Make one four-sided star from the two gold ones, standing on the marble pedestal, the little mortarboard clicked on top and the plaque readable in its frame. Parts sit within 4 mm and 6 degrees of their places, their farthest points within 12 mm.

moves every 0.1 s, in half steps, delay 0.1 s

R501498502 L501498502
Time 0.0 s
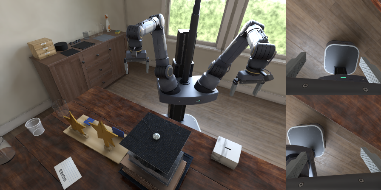C538 R488621458500600500400500496110e519568529 L625631414500600500400500496110e652572488

R501494502 L501494502
R499484503e500486500 L501484502e500484500
R500470504e501468502 L500470504e501468502
R502456503e501458502 L500456504e501458502
R502448503e500458500 L501448502e500458500
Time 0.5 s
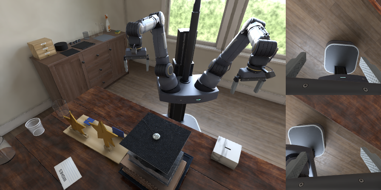C538 R488616458500600500400500496110e519565529 L625626414500600500400500496110e652568488

R501446502e499458498 L501446502e499458498
R499454503e499458498 L501454502e500458500
R499458503e500458500 L501458502e500458500
R501460502e500458500 L501460502e500458500
R501458502e500458500 L499458503e500458500
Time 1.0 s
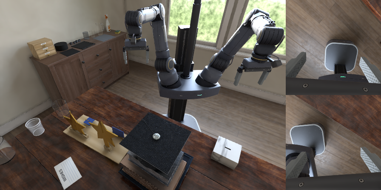C538 R488603458500600500400500496110e519553529 L626614414500600500400500496110e652557488

R501456502e500458500 L499456503e500458500
R499454503e500456500 L501454502e500456500
R500458504e500456500 L502458503e500456500
R502462503e501458502 L502462503e501456502
R501472502e501462502 L501472502e500462500
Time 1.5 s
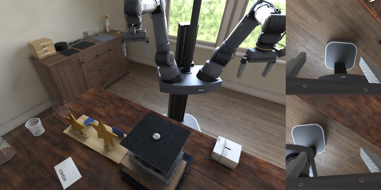C538 R488592458500600500400500496110e519542529 L625603414500600500400500496110e652546488

Re500476500 Le500478500
L500498504
hold
hold
R502496503
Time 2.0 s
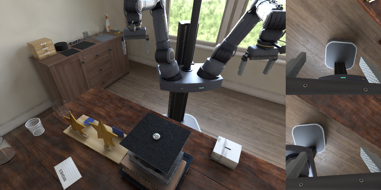C538 R488590458500600500400500496110e519537529 L625600414500600500400500496110e652541488

hold
B507499504
L501498502 B519496511
B534493519
B546491526
B554491531
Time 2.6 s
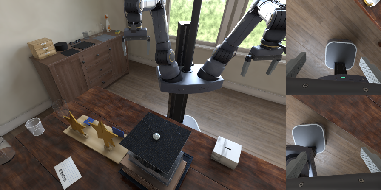C538 R489589449500600500400500493110e518537520 L628600409500600500400500493110e652541482

B557490533
B557490533
B551491529
B545492525
B532494518
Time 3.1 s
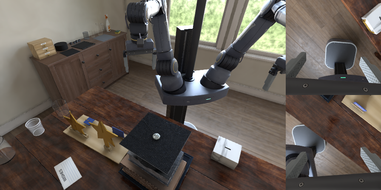C538 R496590407500600500402500481110e516537483 L638600384500600500402500481110e654541461

B516497510
hold
hold
hold
hold
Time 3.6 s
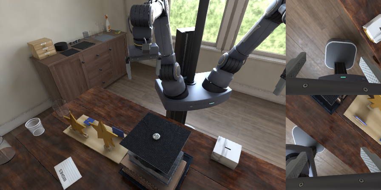C538 R499589397500600500402500478110e517537472 L642600379500600500402500478110e656540456

hold
hold
hold
hold
hold
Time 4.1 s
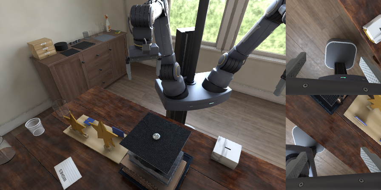C538 R499590396500600500402500478110e517537472 L642600378500600500402500478110e655541455

R498500501500500500460 L502498503
R492506498500494500460 L513498506
R483516494500486500460 L529498511
R468534488500476500460 L553498516
R452550481500468500460 L572498521500498500500
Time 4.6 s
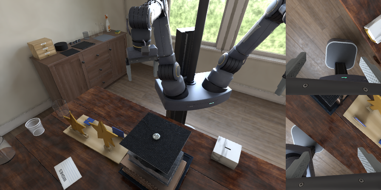C538 R497591395500600500404500473092e516537470 L645600379500600500402500478110e656540456

R445560476498460501460 L577498522
R442564476498458501460 L568500518
R442572476500460500500 L550500515
R442576476500460500500 L531498510
R446578478498462501500 L513498506
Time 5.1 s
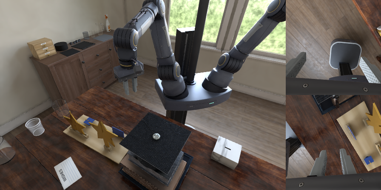C538 R483608388500600501418501442023e511537460 L662600383500600500403500477110e660540461

R449580479498464501500
R452584481498466501500
R455590482498468501500
R463594484498474501500
R470596487498478501500
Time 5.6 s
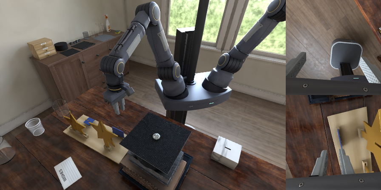C538 R469631382500600500442500419023e503540445 L664600384500600500403500477110e660540462

R479586491498484501500
R486574496500490500500
R495554499
R498532501
R501512502
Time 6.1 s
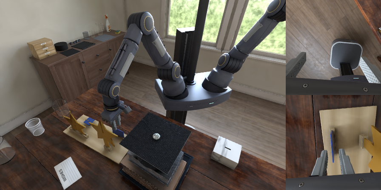C538 R464652379501600500453501412023e496547433 L664600383500600500403500477110e660540462

R502502503
hold
hold
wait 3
R502496503 L502498503
hold
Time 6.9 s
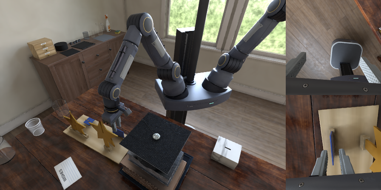C538 R464654380500600500452500412023e495547433 L664600383500600500403500477110e660540462

hold
hold
R501510502
R502522503498498501500
R500528504
R499524503
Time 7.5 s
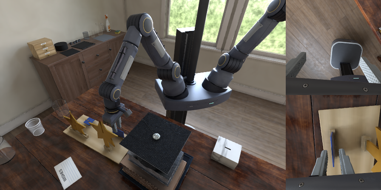C538 R464656380500600500453500412023e495548432 L664600384500600500403500477110e660540462

R501514502
hold
hold
R501498502501500502477
hold
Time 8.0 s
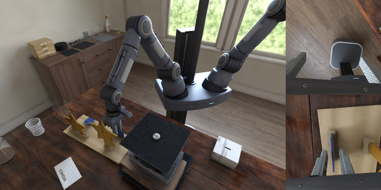C538 R464660380500600500453500412023e494549430 L664600384500600500403500477110e660540462

R501498502500500500500
hold
hold
hold
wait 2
R501478502
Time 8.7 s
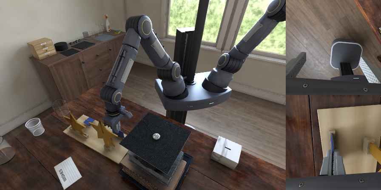C538 R464660380500600500453500412002e494549430 L664600384500600500403500477110e660540462

R502452503
R513422506
R530402513
R557402523
R584410530500502500500
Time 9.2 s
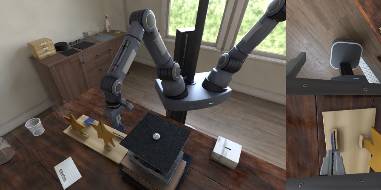C538 R467645381500600500453499412002e499544438 L664600384500600500403500477110e660540462

R604430532
R613448532502502499500
R624462530502502499500
R625474525501504497500
R631482519
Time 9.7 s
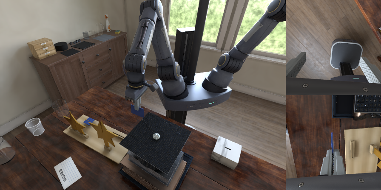C538 R494628388499600500452499412002e509538459 L664600384500600500403500477110e660540462

R633488511
R634496504500502500500
R631500498500504500500
R631506491501504497500
R633510483
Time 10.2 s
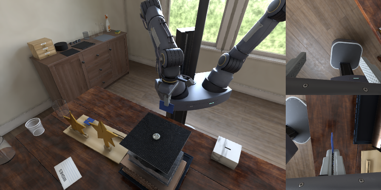C538 R528625390498600500449499414002e508538460 L664600384500600500403500477110e660540462

R629514476501502497500
R628518470499504498500e500522373
R627522464499504498500
R621524458
R621528453501502497500
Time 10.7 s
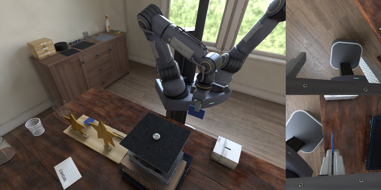C538 R562629383499600500447499415002e507543431 L664600384500600500403500477110e660540462

R616532449
R605538446499502498500
R593542449
R571544459497502499500
R549544469
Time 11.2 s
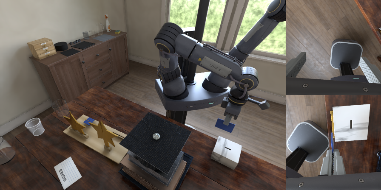C538 R591638370499600501446500416002e525554403 L664600384500600500403500477110e660540462

R522534483499502498500
R508524493
R500514500
hold
hold
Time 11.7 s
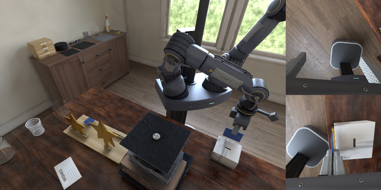C538 R598647366500600500444500417002e532559397 L664600384500600500403500477110e660540462

R498498501
hold
hold
R497500502
hold
hold
R498498501
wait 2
R499494503
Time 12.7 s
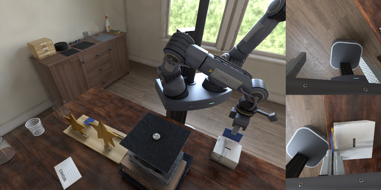C538 R598647365500600500444500417002e532559397 L664600384500600500403500477110e660540462

R499486503
R499472503
R498460501
R500464500
R500482500499500498500
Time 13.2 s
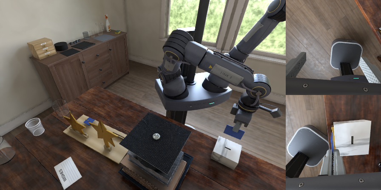C538 R598641365500600500444500417002e531557398 L664600384500600500403500477110e660540462

R502508499499502498500
R500528500499502498500
R500530500
R498522501
R499510503
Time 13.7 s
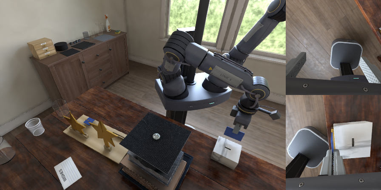C538 R599644365501600500444500417002e532558398 L664600384500600500403500477110e660540462

R499504503
hold
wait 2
R498502504499500498500
R498506504
R499508503499500498500
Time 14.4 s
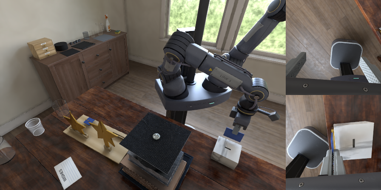C538 R599646365501600499444500417002e532558397 L664600384500600500403500477110e660540462

R498508501
R498508501
R497510499
R498510501
R499510503
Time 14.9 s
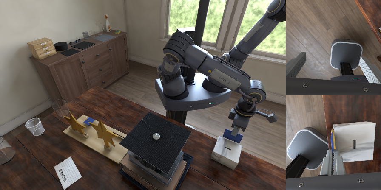C538 R598648365502600499444500417002e532559397 L664600384500600500403500477110e660540462

R499508503e497510490
R499508503e497510490
R498510501e501506495
R498512501
R498498501
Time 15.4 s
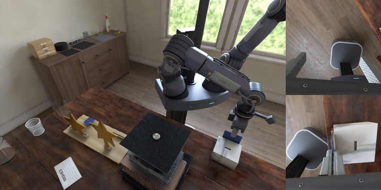C538 R598650365501600499444500417002e532561395 L664600384500600500403500477110e660540462

hold
hold
hold
hold
hold
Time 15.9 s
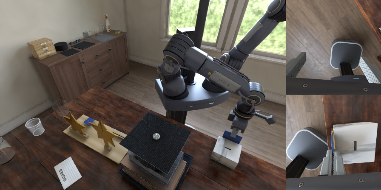C538 R598650365502600499444500417002e532560396 L664600384500600500403500477110e660540462

R499500503
R501502502502500503500
R501506502503500505500
R501510502
R498498501
R499498503
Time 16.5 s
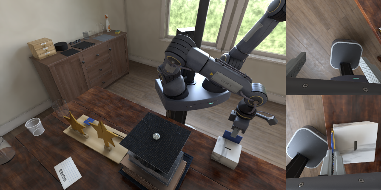C538 R599651365500600500444500417002e533561395 L664600384500600500403500477110e660540462

hold
hold
hold
hold
hold
R498500501499498498500
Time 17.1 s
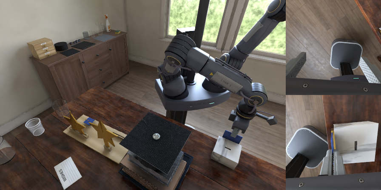C538 R599651365499600500444500417002e533561395 L664600384500600500403500477110e660540462

R497504499498496497500
R496508500498496497500
R497512499
R498500501
hold
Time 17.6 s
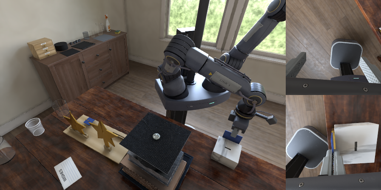C538 R599651365501600500446500416002e533561395 L664600384500600500403500477110e660540462

hold
hold
hold
hold
R496500500499500498500
R496502500496498498500
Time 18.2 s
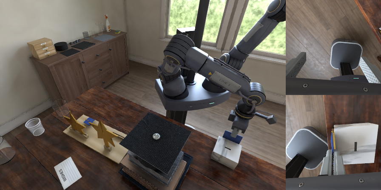C538 R599650365502600499446500416002e532561395 L664600384500600500403500477110e660540462

R496504500496496498500
R497510499
R497514499
R498498501
R496498500
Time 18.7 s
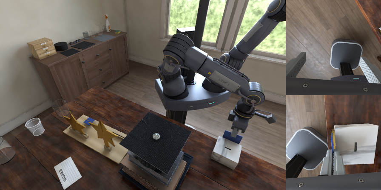C538 R599650365502600498447500415002e532560395 L664600384500600500403500477110e660540462

hold
hold
hold
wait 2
R500502500
R501506502
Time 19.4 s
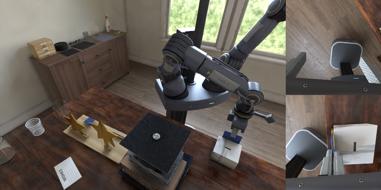C538 R598650365503600498447500415002e531560396 L664600384500600500403500477110e660540462

R499508503
R499512503
R498498501500500500500
hold
R501498502
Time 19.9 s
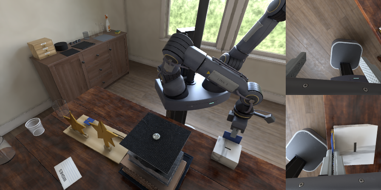C538 R598651365503600497447499415002e531560396 L664600384500600500403500477110e660540462

hold
hold
hold
hold
R498500501
R497504502500498496500
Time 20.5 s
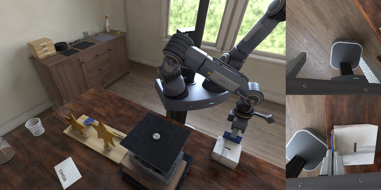C538 R599651365503600497447499415002e531560396 L664600384500600500403500477110e660540462

R498508504
R498510504499498498500
R498498501500500500500
R499498503
hold
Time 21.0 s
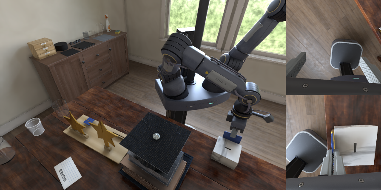C538 R598651365506600497448500415002e530560396 L664600384500600500403500477110e660540462

hold
hold
hold
R498494501503504505500
R497490499506508510500
R497492499505506509500
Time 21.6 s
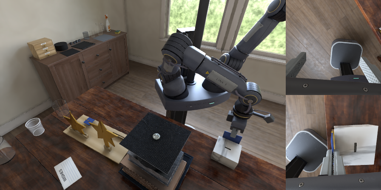C538 R598651365504600497447500415002e531560396 L664600384500600500403500477110e660540462

hold
hold
hold
hold
R500500500
R498502501
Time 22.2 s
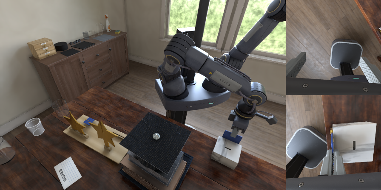C538 R598650365500600500445500417002e533560396 L664600384500600500403500477110e660540462

R498506501
R498508501
R499510503
R499510503
R499510503
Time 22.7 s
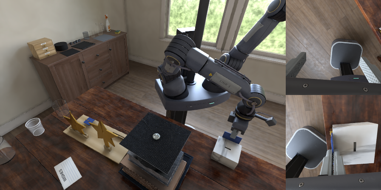C538 R598652364500600500445500417002e533561395 L664600384500600500403500477110e660540462

R498510501
R498510501
R498510501
R499508503
R499508503
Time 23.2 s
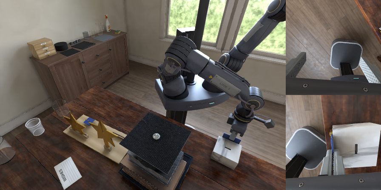C538 R598655364500600500445500417002e534562394 L664600384500600500403500477110e660540462

R498510501
R498510501
R499510503
R499510503
R499508503
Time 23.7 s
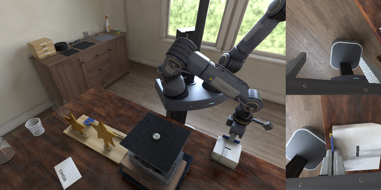C538 R598658364500600500445500417002e534563393 L664600384500600500403500477110e660540462

R498504501
hold
hold
R499500503500500500520
hold
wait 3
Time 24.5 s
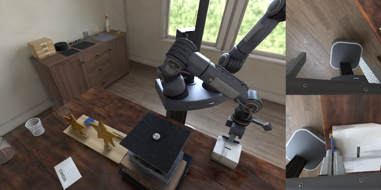C538 R598659364500600500445500417003e534563393 L664600384500600500403500477110e660540462

hold
hold
hold
R498488501
R498470501
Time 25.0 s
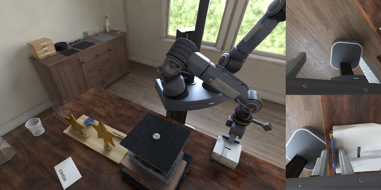C538 R598659365500600500445500417022e534563393 L664600384500600500403500477110e660540462

R494434501
R485406502
R466388501
R447386500e448462546
R426394499e441466550
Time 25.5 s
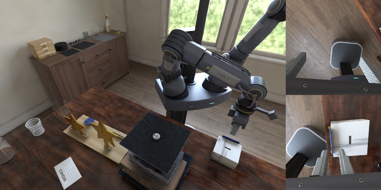C538 R595640364501600499445500417022e529556400 L664600384500600500403500477110e660540462

R412406500500498500500
R401418500
R389428499501498502500
R383442498501498502500
R379450498
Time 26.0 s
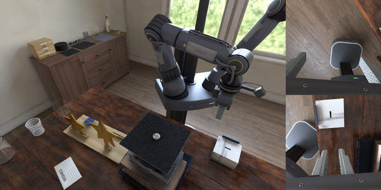C538 R571616364501600499446500416022e513547417 L664600384500600500403500477110e660540462

R377460499500498500500
R373466500
R373472500501498502500
R372478498501498502500
R370484499
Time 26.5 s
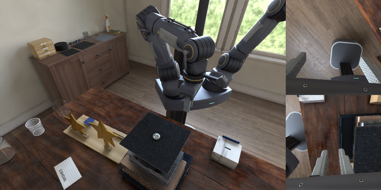C538 R537605363501600500447500415022e504542435 L664600384500600500403500477110e660540462

R368488500500498500500
R373494500500496500500
R370498499
R368504500499498503500
R370508499499498503500
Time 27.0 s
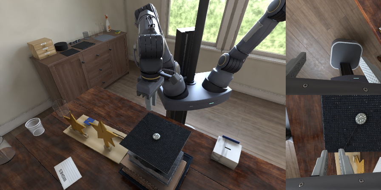C538 R502603362501600500449501414022e502542440 L664600384500600500403500477110e660540462

R372514498
R372520498501498502500e467524471
R380528500
R390534501498498501500
R415538501498498501500
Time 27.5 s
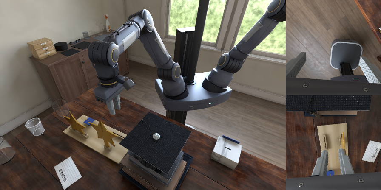C538 R468608361501600501451501413022e495547434 L664600384500600500403500477110e660540462

R440540500
R468534500
R488522503
R499510503
hold
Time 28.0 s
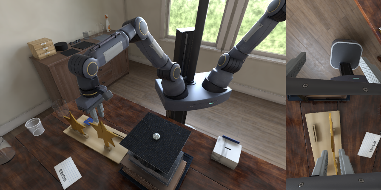C538 R453617361501600500451501413022e490551430 L664600383500600500403500477110e660540462

hold
hold
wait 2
R502498503
R505498504
hold
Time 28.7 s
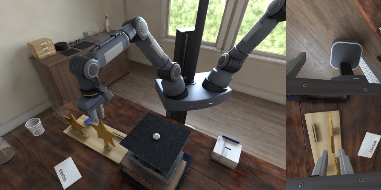C538 R454618361500600500451500413022e490551430 L664600384500600500403500477110e660540462

hold
hold
R499508503500498500500
R500522504
R500544504
R502562503
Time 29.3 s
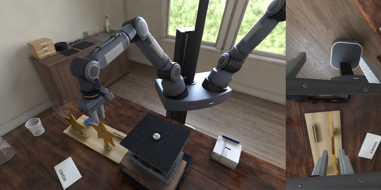C538 R454621361500600500452500412022e490552430 L664600384500600500403500477110e660540462

R502570503
R500568504
R499550503
R501530502
R502512503
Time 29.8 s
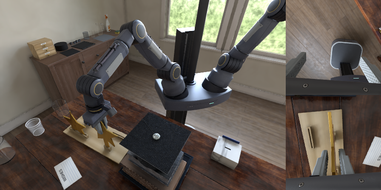C538 R454637361501600500452501412022e488554428 L664600384500600500403500477110e660540462

R502502503
hold
R501496502500500500478
hold
hold
hold
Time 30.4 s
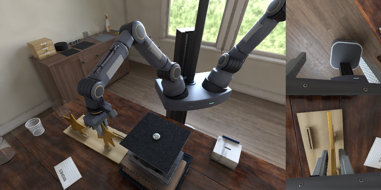C538 R454639361500600500452501412022e487554428 L664600384500600500403500477110e660540462

hold
hold
hold
hold
R502488503
R502476503
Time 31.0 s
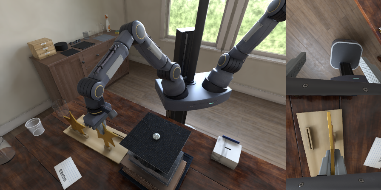C538 R454638361500600500452500412005e487554428 L664600384500600500403500477110e660540462

R501458502
R502442503
R508418507
R514396513
R529384522
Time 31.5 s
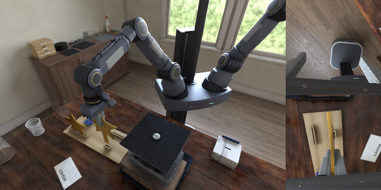C538 R455623362500600500452500412005e490552430 L664600384500600500403500477110e660540462

R545386534
R564394546
R580408555500502500500
R594426559
R604440560
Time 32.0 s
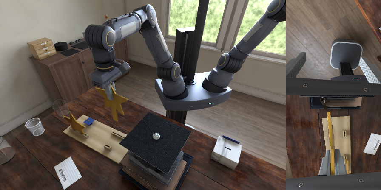C538 R470596372500600500451500413005e500542442 L664600384500600500403500477110e660540462

R614456557502502499500
R617468550
R622478543500502500500e538490559
R627488535499502498500
R631498526501504497500
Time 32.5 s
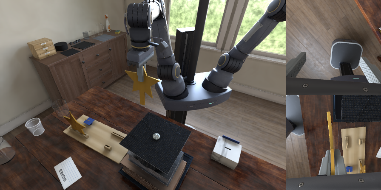C538 R500587385499600500450499413005e512537461 L664600384500600500403500477110e660540462

R633506514
R630514501500502500500
R628520491500502500500
R627526480499502498500
R624532470501502497500
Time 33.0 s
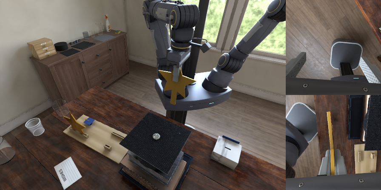C538 R535590386499600500448500415005e511537462 L664600384500600500403500477110e660540462

R620536461501502497500
R615540452498502497500
R616546445498502497500
R608548443499502498500e530548356
R604554436e549552365
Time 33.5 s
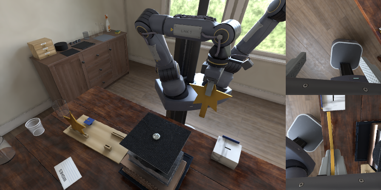C538 R568602373500600500446500416005e506547420 L664600384500600500403500477110e660540462

R597558432499502498500e563552385
R585562435499504498500e565550409
R572566440e563550425
R552566454e548542443
R533558469e529532462
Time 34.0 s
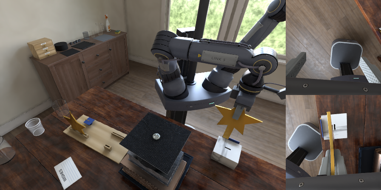C538 R588616357500600501444500417005e520558400 L664600384500600500403500477110e660540462

R514544485
R502528496
R498512501
hold
hold
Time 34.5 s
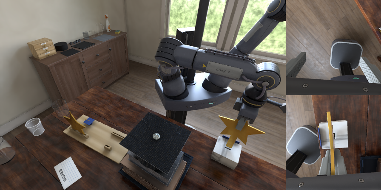C538 R591625354500600500444500417005e523562394 L664600384500600500403500477110e660540462

hold
hold
hold
R497500502
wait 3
R499502498
R498504497
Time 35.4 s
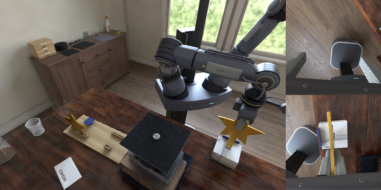C538 R591625354500600500444500417005e523563394 L664600384500600500403500477110e660540462

R497506499
R498504501
R499506503
R499508503
hold
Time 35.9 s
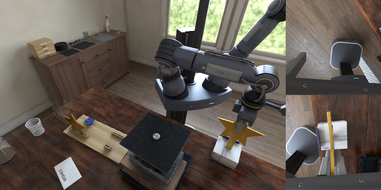C538 R591627354500600500444500417005e523563394 L664600384500600500403500477110e660540462

R498506501
hold
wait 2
R497500502
R497496502
hold
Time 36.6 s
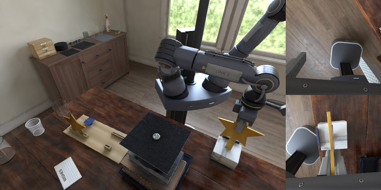C538 R591627354500600500444500417005e523563394 L664600384500600500403500477110e660540462

hold
R500502504
R499508503
hold
hold
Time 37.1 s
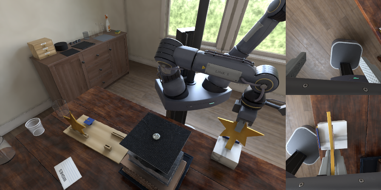C538 R590627354500600500444500417005e523563394 L664600384500600500403500477110e660540462

hold
R499500503
R499496503
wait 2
R499502503
R498508501
R498506501
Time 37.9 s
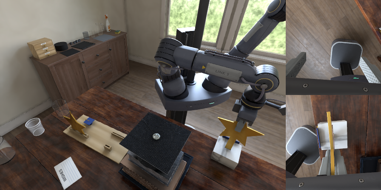C538 R591627354500600500444500417005e523563394 L664600384500600500403500477110e660540462

hold
hold
R501514502
R501526502
R498532501
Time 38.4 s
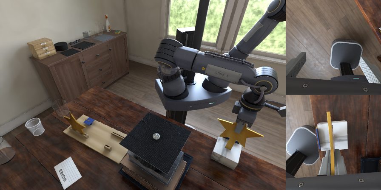C538 R591629354500600500444500417005e523563394 L664600384500600500403500477110e660540462

R498532501
R498530501
R498524501
R498516501
hold
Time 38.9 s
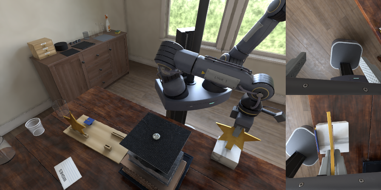C538 R591634354500600500444500417005e523565392 L664600384500600500403500477110e660540462

hold
R498506501
R501502502500500500519
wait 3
R497498502
hold
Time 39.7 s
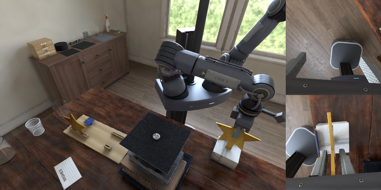C538 R591635354500600500444500417024e523565392 L664600384500600500403500477110e660540462

hold
hold
R501484502e499502498
R499468503e501498502
R499446503e502490508
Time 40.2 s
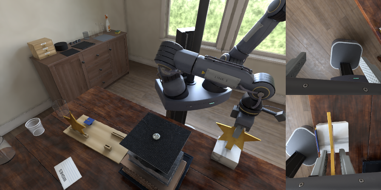C538 R591633354500600500444500417024e523565392 L664600384500600500403500477110e660540462

R499428503
R499426503
R495436503
R475448505
R449456511
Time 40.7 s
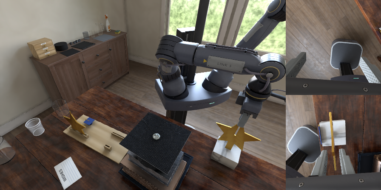C538 R590616354500600500444500417024e524561396 L664600384500600500403500477110e660540462

R413464518
R385470520500498500500e422472557
R372478523e418474570
R368484523500498500500e427472581
R371488524
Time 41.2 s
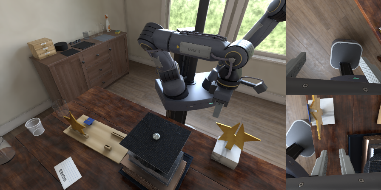C538 R563608358501600500445500416024e507553410 L664600384500600500403500477110e660540462

R373490525501498502500
R369494525501498502500
R371496524
R371498524500498500500
R366498524
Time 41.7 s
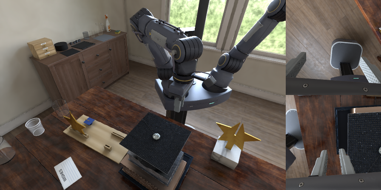C538 R528606364501600500446500416024e498545435 L664600384500600500403500477110e660540462

R368500523499498503500
R366500524499498503500
R369502525
R366504524500498500500
R368506523500496500500
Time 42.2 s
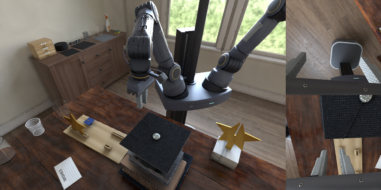C538 R493607370500600499448500415024e503540448 L664600384500600500403500477110e660540462

R371510524
R369512525501498502500
R371512524501498502500e457524486
R371514524e447530484
R369518525498498501500e442536483
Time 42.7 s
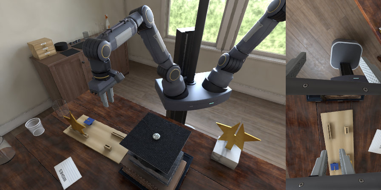C538 R458610376501600500450500414024e497543445 L664600384500600500403500477110e660540462

R375522524
R373526525501498502500
R383532521
R392538521
R417540516498498501500
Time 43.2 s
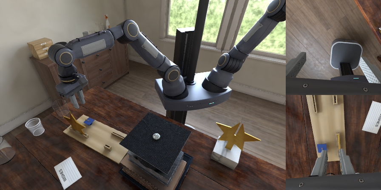C538 R425617382501600500451500413024e480556439 L664600384500600500403500477110e660540462

R441540511
R469534506
R489524504
R499510503
hold
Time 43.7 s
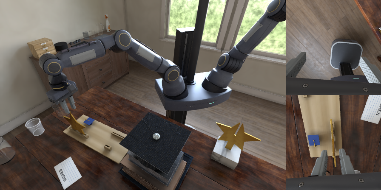C538 R413626383501600500452500412024e471566436 L664600384500600500403500477110e660540462

hold
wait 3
R504498502
hold
R504496502
hold
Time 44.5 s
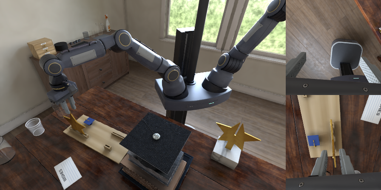C538 R414627383500600500452500412024e472565436 L664600384500600500403500477110e660540462

hold
R502510503
R502524503
R502546503
R502566503
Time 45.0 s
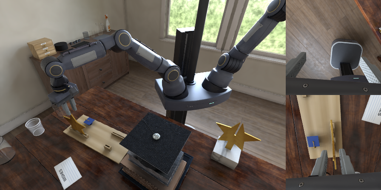C538 R414630383500600499452500412024e471565436 L664600384500600500403500477110e660540462

R500574504
R501568502e484520505
R501550502
R502532503
hold
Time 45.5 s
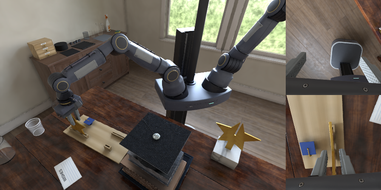C538 R414647384500600500452500412024e468570437 L664600384500600500403500477110e660540462

R501502502
R501498502
R501498502500500500476
hold
hold
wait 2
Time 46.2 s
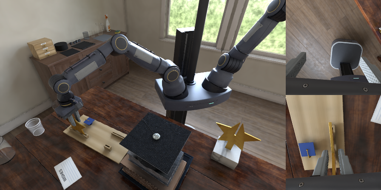C538 R414648383500600500452500412012e468570437 L664600384500600500403500477110e660540462

hold
hold
hold
R502468503
R504434502
R510404501500498500500
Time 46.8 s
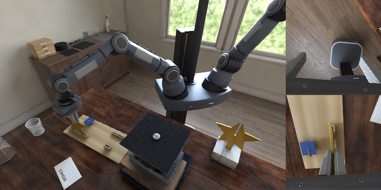C538 R414644384500600500452500412004e468569437 L664600383500600500403500477110e660540462

R520392502500496500500
R539386503500490500500
R560386504500486500500
R583394503500482500500
R593408502500480500500
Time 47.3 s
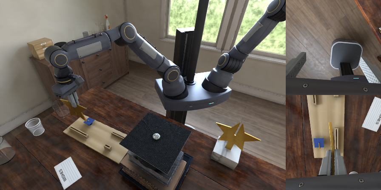C538 R423616384500600499459499409004e477559439 L664600384500600500403500477110e660540462

R602422501502476499500
R609430502502474499500
R615440499500474500500
R620446496499472498500
R623454496499472498500
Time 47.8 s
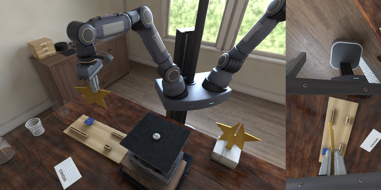C538 R452597383500600500481500402004e496544446 L664600384500600500403500477110e660540462

R624460495500472500500
R623466494500472500500
R626470490501470497500
R623474489501470497500e530490515
R625478488500470500500
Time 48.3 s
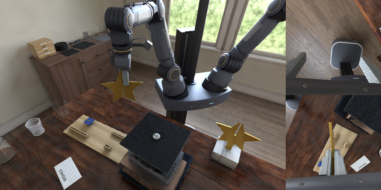C538 R485588380500600500508500400004e510537453 L664600384500600500403500477110e660540462

R624482486500472500500
R626484483499470498500
R626488483501470497500
R625492481500470500500
R624494479500470500500
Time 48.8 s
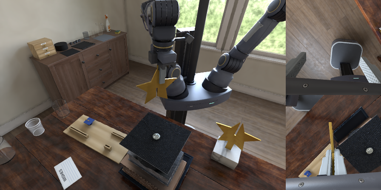C538 R519584376500600501535501406004e509538453 L664600384500600500403500477110e660540462

R623496477499470498500
R624500475501470497500
R624504475499472498500
R626508474500470500500
R626510474500470500500
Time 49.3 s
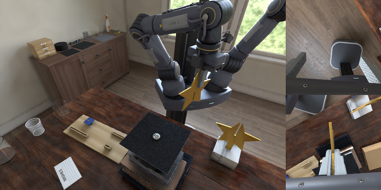C538 R551584369500600501559501419004e499549425 L664600383500600500403500477110e660540462

R626514471499470498500e582522414
R622518471499470498500e592514435
R615524471499472498500
R601532472499474498500
R579538477499480498500
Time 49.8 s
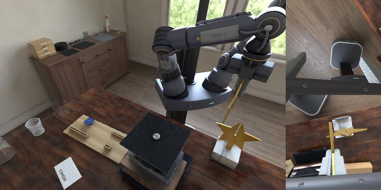C538 R584590360499600501578501437004e520555403 L664600384500600500403500477110e660540462

R549540485499488498500
R526534492
R506524499499498498500
R498512501
hold
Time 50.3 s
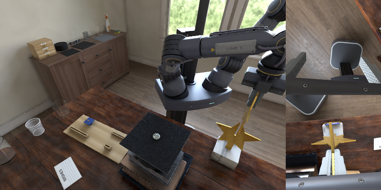C538 R594599357500600501583501444004e529560396 L664600384500600500403500477110e660540462

hold
R499498503
hold
hold
R498498504
R495500503
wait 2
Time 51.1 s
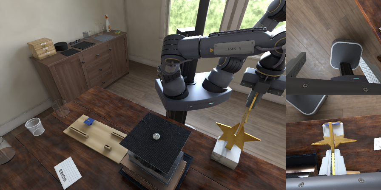C538 R593599357500600501583500444004e528560396 L664600384500600500403500477110e660540462

hold
R498502501
R498506501
R498510501
R497512502
R497518502
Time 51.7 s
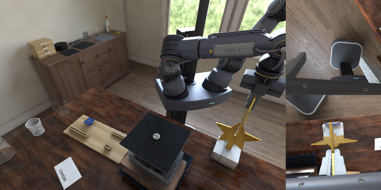C538 R593601357500600501583500444004e528560396 L664600384500600500403500477110e660540462

R497524502
R499538503
R499546503
R499548503500500500500
R497550502
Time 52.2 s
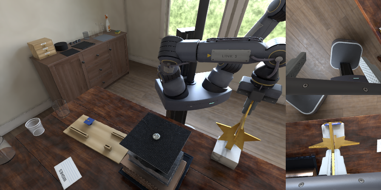C538 R593608357500600500583500444004e526561395 L664600384500600500403500477110e660540462

R497552502e490518487
R498550504e491520484
R499546503
R499544503500500500500
R498546501
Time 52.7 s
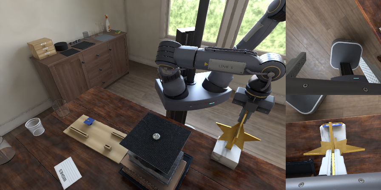C538 R593620357500600500583500444004e523564393 L664600384500600500403500477110e660540462

R498544501
R498538501
R498534504
R497528502
R498522501
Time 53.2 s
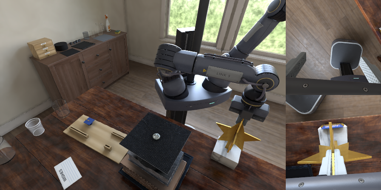C538 R593629357500600500583500444004e522567391 L664600384500600500403500477110e660540462

R498514501
hold
hold
R498504501
R499500503500500500520
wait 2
R499498503
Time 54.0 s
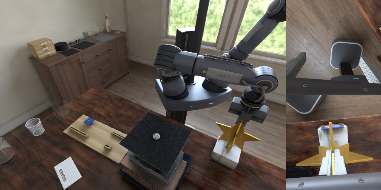C538 R593630357500600500583500444007e522567391 L664600383500600500403500477110e660540462

hold
hold
hold
hold
R499484503
R499466503
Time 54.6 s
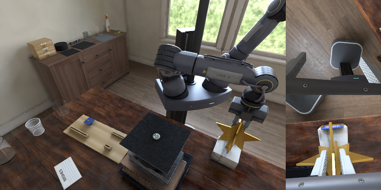C538 R593630357500600500583500444024e522567391 L664600384500600500403500477110e660540462

R499442503
R499424503
R499424503e512488509
R496434505500500500540
R480454514500504500500
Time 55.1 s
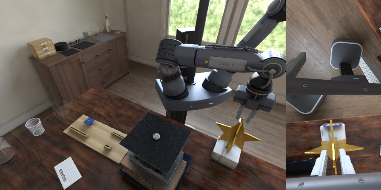C538 R593615358500600500583500444024e524563394 L664600384500600500403500477110e660540462

R460468530500510500500
R427482549500520500500
R402492566500526500500
R389502571500528500500
R389510568500530500500
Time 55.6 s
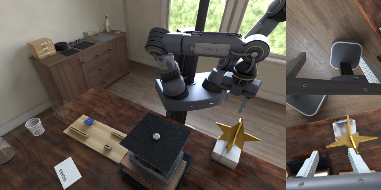C538 R579607367500600500575499434064e511555407 L664600384500600500403500477110e660541462

R386516566501532502500
R384516562503530501500
R383518558502530499500
R384522555500530500500
R382524552501530502500
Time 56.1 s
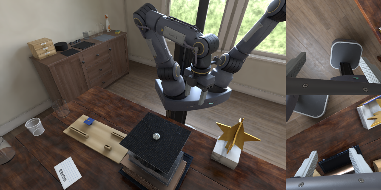C538 R548611383501600500554499416064e504540447 L664600384500600500403500477110e660541462

R380524548501530502500
R377526543500530500500
R378526540500528500500e548496530
R378528536501528502500e532496507
R375532535501530502500e514496488
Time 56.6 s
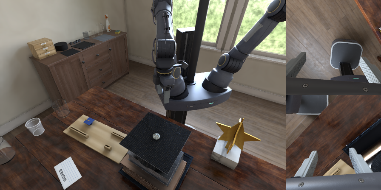C538 R513619396501600500526499403064e525535469 L664600384500600500403500477110e660541462

R376532530501530502500e494496473
R372534526501530502500
R373536520499530503500
R374538517499530503500
R375540515501528502500
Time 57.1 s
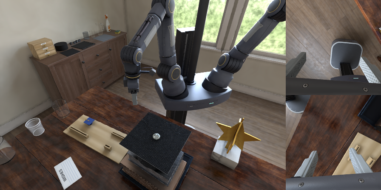C538 R484628402501600499501499400064e521535462 L664600384500600500403500477110e660540462

R374542510501528502500
R372546507501528502500
R375548503501528502500
R379552498501528502500
R382556496501526502500
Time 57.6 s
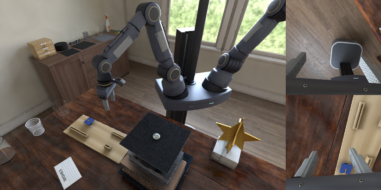C538 R450639405501600500475500403064e502541448 L664600384500600500403500477110e660540462

R388562493498526501500e410560460
R401564492498522501500e417564467
R424562493500516500500e434558473
R451556491501512502500e450548478
R475542493e471532486
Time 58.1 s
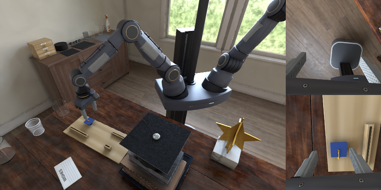C538 R423655404501600500455500411064e480556438 L664600384500600500403500477110e660540462

R492528498498502501500
R498512501
hold
R502498499
hold
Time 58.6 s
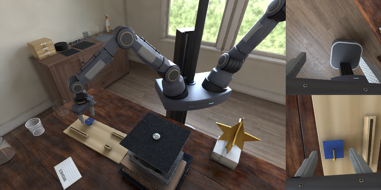C538 R419662403500600500452500412064e476560436 L664600384500600500403500477110e660541462

hold
hold
hold
R504496502
hold
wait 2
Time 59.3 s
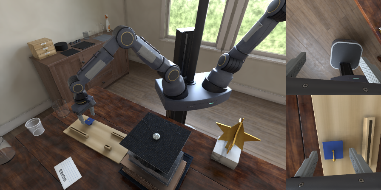C538 R420662403500600500452500412064e476560436 L664600383500600500403500477110e660541462

R502514503
R502528503
R501534502
R501530502
R502516503
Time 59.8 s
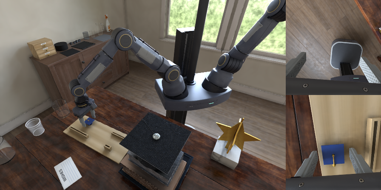C538 R420668403500600500452500412064e475562435 L664600383500600500403500477110e660541462

R502504503
hold
R501498502500500500460
R502498503500500500460
R502498503500500500460
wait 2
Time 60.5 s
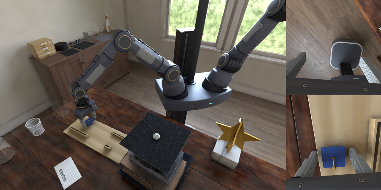C538 R420669403500600500452500412064e474563435 L664600383500600500403500477110e660541462

R501498502500500500460
R501498502500500500490
R501498502500500500490
R502498503498500501490
hold
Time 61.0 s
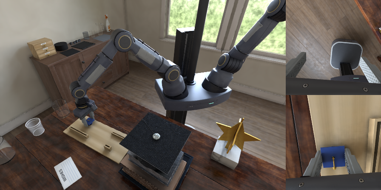C538 R420669403500600500452500412043e474564435 L664600383500600500403500477110e660541462

hold
hold
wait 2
R506482503
R518464503500496500500
R547442505500490500500
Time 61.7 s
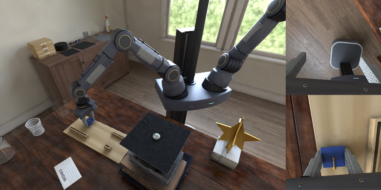C538 R420668403500600500452500412043e474563435 L664600383500600500403500477110e660541462

R578430508500482500500
R599428508500478500500
R610434506502476499500
R618442504502474499500
R621446502499472498500
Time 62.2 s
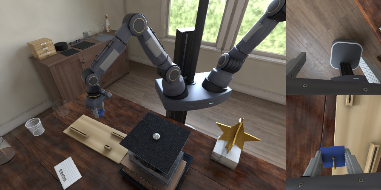C538 R440652404499600500467500406043e491547443 L664600384500600500403500477110e660541462

R621448497499472498500
R620450496499472498500
R622452492500472500500
R622454487502470499500
R623456485501470497500
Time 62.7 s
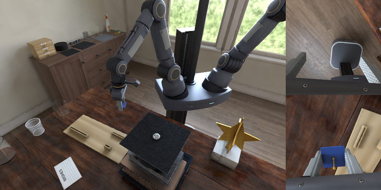C538 R472638403499600499492499400043e512537455 L664600384500600500403500477110e660541462

R618458480499472498500e539494540
R620458477499470498500e529496534
R621460474501470497500e510500525
R623460469501470497500e494502513
R619462466499472498500
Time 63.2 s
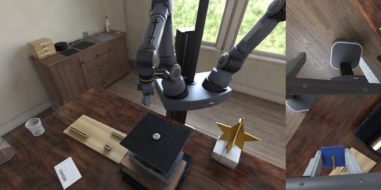C538 R505627397499600500519500402043e522535466 L664600384500600500403500477110e660540462

R619464462499472498500
R617464458499470498500
R616464454501470497500
R617466451501470497500
R613468448499470498500
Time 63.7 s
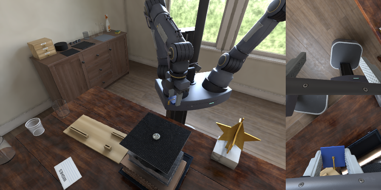C538 R536618387499600500545500411043e511537457 L664600384500600500403500477110e660540462

R611468445499472498500
R612468442500472500500
R608472443500472500500
R610474439499470498500
R605478437497472499500
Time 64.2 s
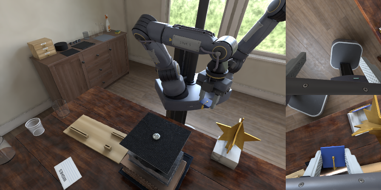C538 R565610371499600500567501426043e503550418 L664600383500600500403500477110e660540462

R589482442498476501500
R577488449500478500500
R556496461499484498500
R538502474497488499500
R520508486
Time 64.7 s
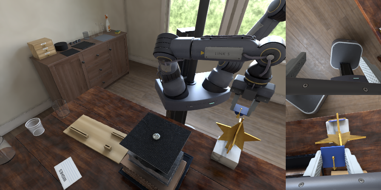C538 R588606356499600500581501442043e522560397 L664600384500600500403500477110e660540462

R505512497
R500510500
hold
hold
hold
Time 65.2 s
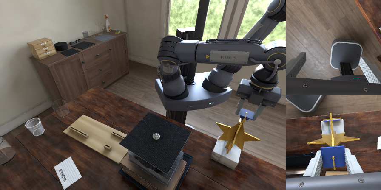C538 R591608354500600499583500444043e525561395 L664600384500600500403500477110e660540462

hold
R498498504
R495498503
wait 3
R499500503
R499504503
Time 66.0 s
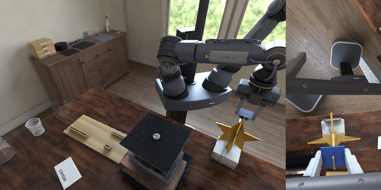C538 R590608354500600499583500444043e525561395 L664600384500600500403500477110e660540462

R499508503
R499510503e498510492
R499510503
R498510501
R498510501
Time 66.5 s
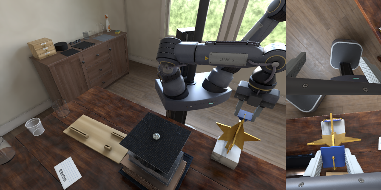C538 R591610354500600499583500444043e524562394 L664600384500600500403500477110e660540462

R499510503
R499510503
R499512503
R498516501
R498520501
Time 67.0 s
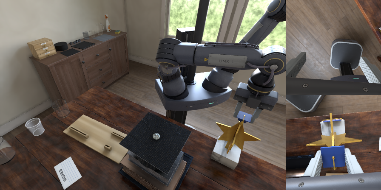C538 R591612355500600499583500444043e524563394 L664600384500600500403500477110e660540462

R498524501
R497528499
R497528499
hold
hold
R497514499
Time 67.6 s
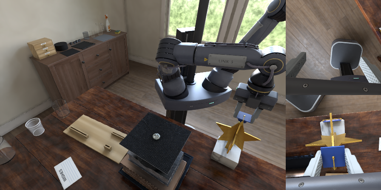C538 R591612355500600499583499444043e524563394 L664600384500600500403500477110e660540462

R497504499503500501521
R498502501
hold
R498500504
hold
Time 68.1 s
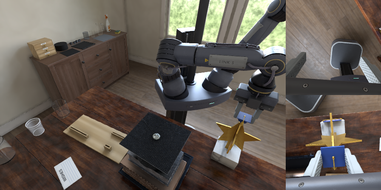C538 R591612354499600500583500444048e524563394 L664600384500600500403500477110e660541462

hold
hold
hold
R499480503
R498458504
R493446516
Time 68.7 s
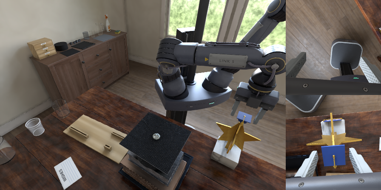C538 R591610354500600500583500444064e524563394 L664600384500600500403500477110e660540462

R484448532
R471454554
R460464571e450468545
R454478580e443468554
R456490581e444470560
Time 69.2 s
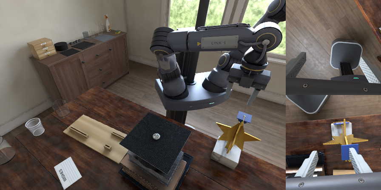C538 R584598366500600499583500444064e518556403 L664600384500600500403500477110e660540462

R464504569
R471512554
R481518534
R490516515
R497510506
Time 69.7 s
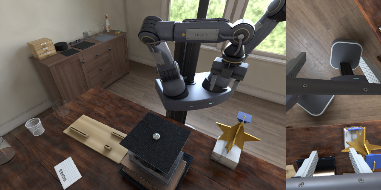C538 R576601380500600500583500444064e508549416 L664600384500600500403500477110e660540462

hold
hold
hold
hold
hold
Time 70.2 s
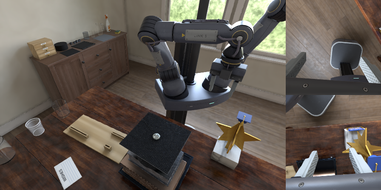C538 R576601381500600500583500444064e507549417 L664600384500600500403500477110e660540462

hold
hold
hold
hold
hold
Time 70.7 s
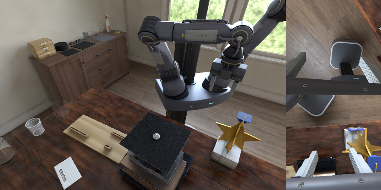C538 R576601381500600500583500444064e507549416 L664600384500600500403500477110e660540462

done
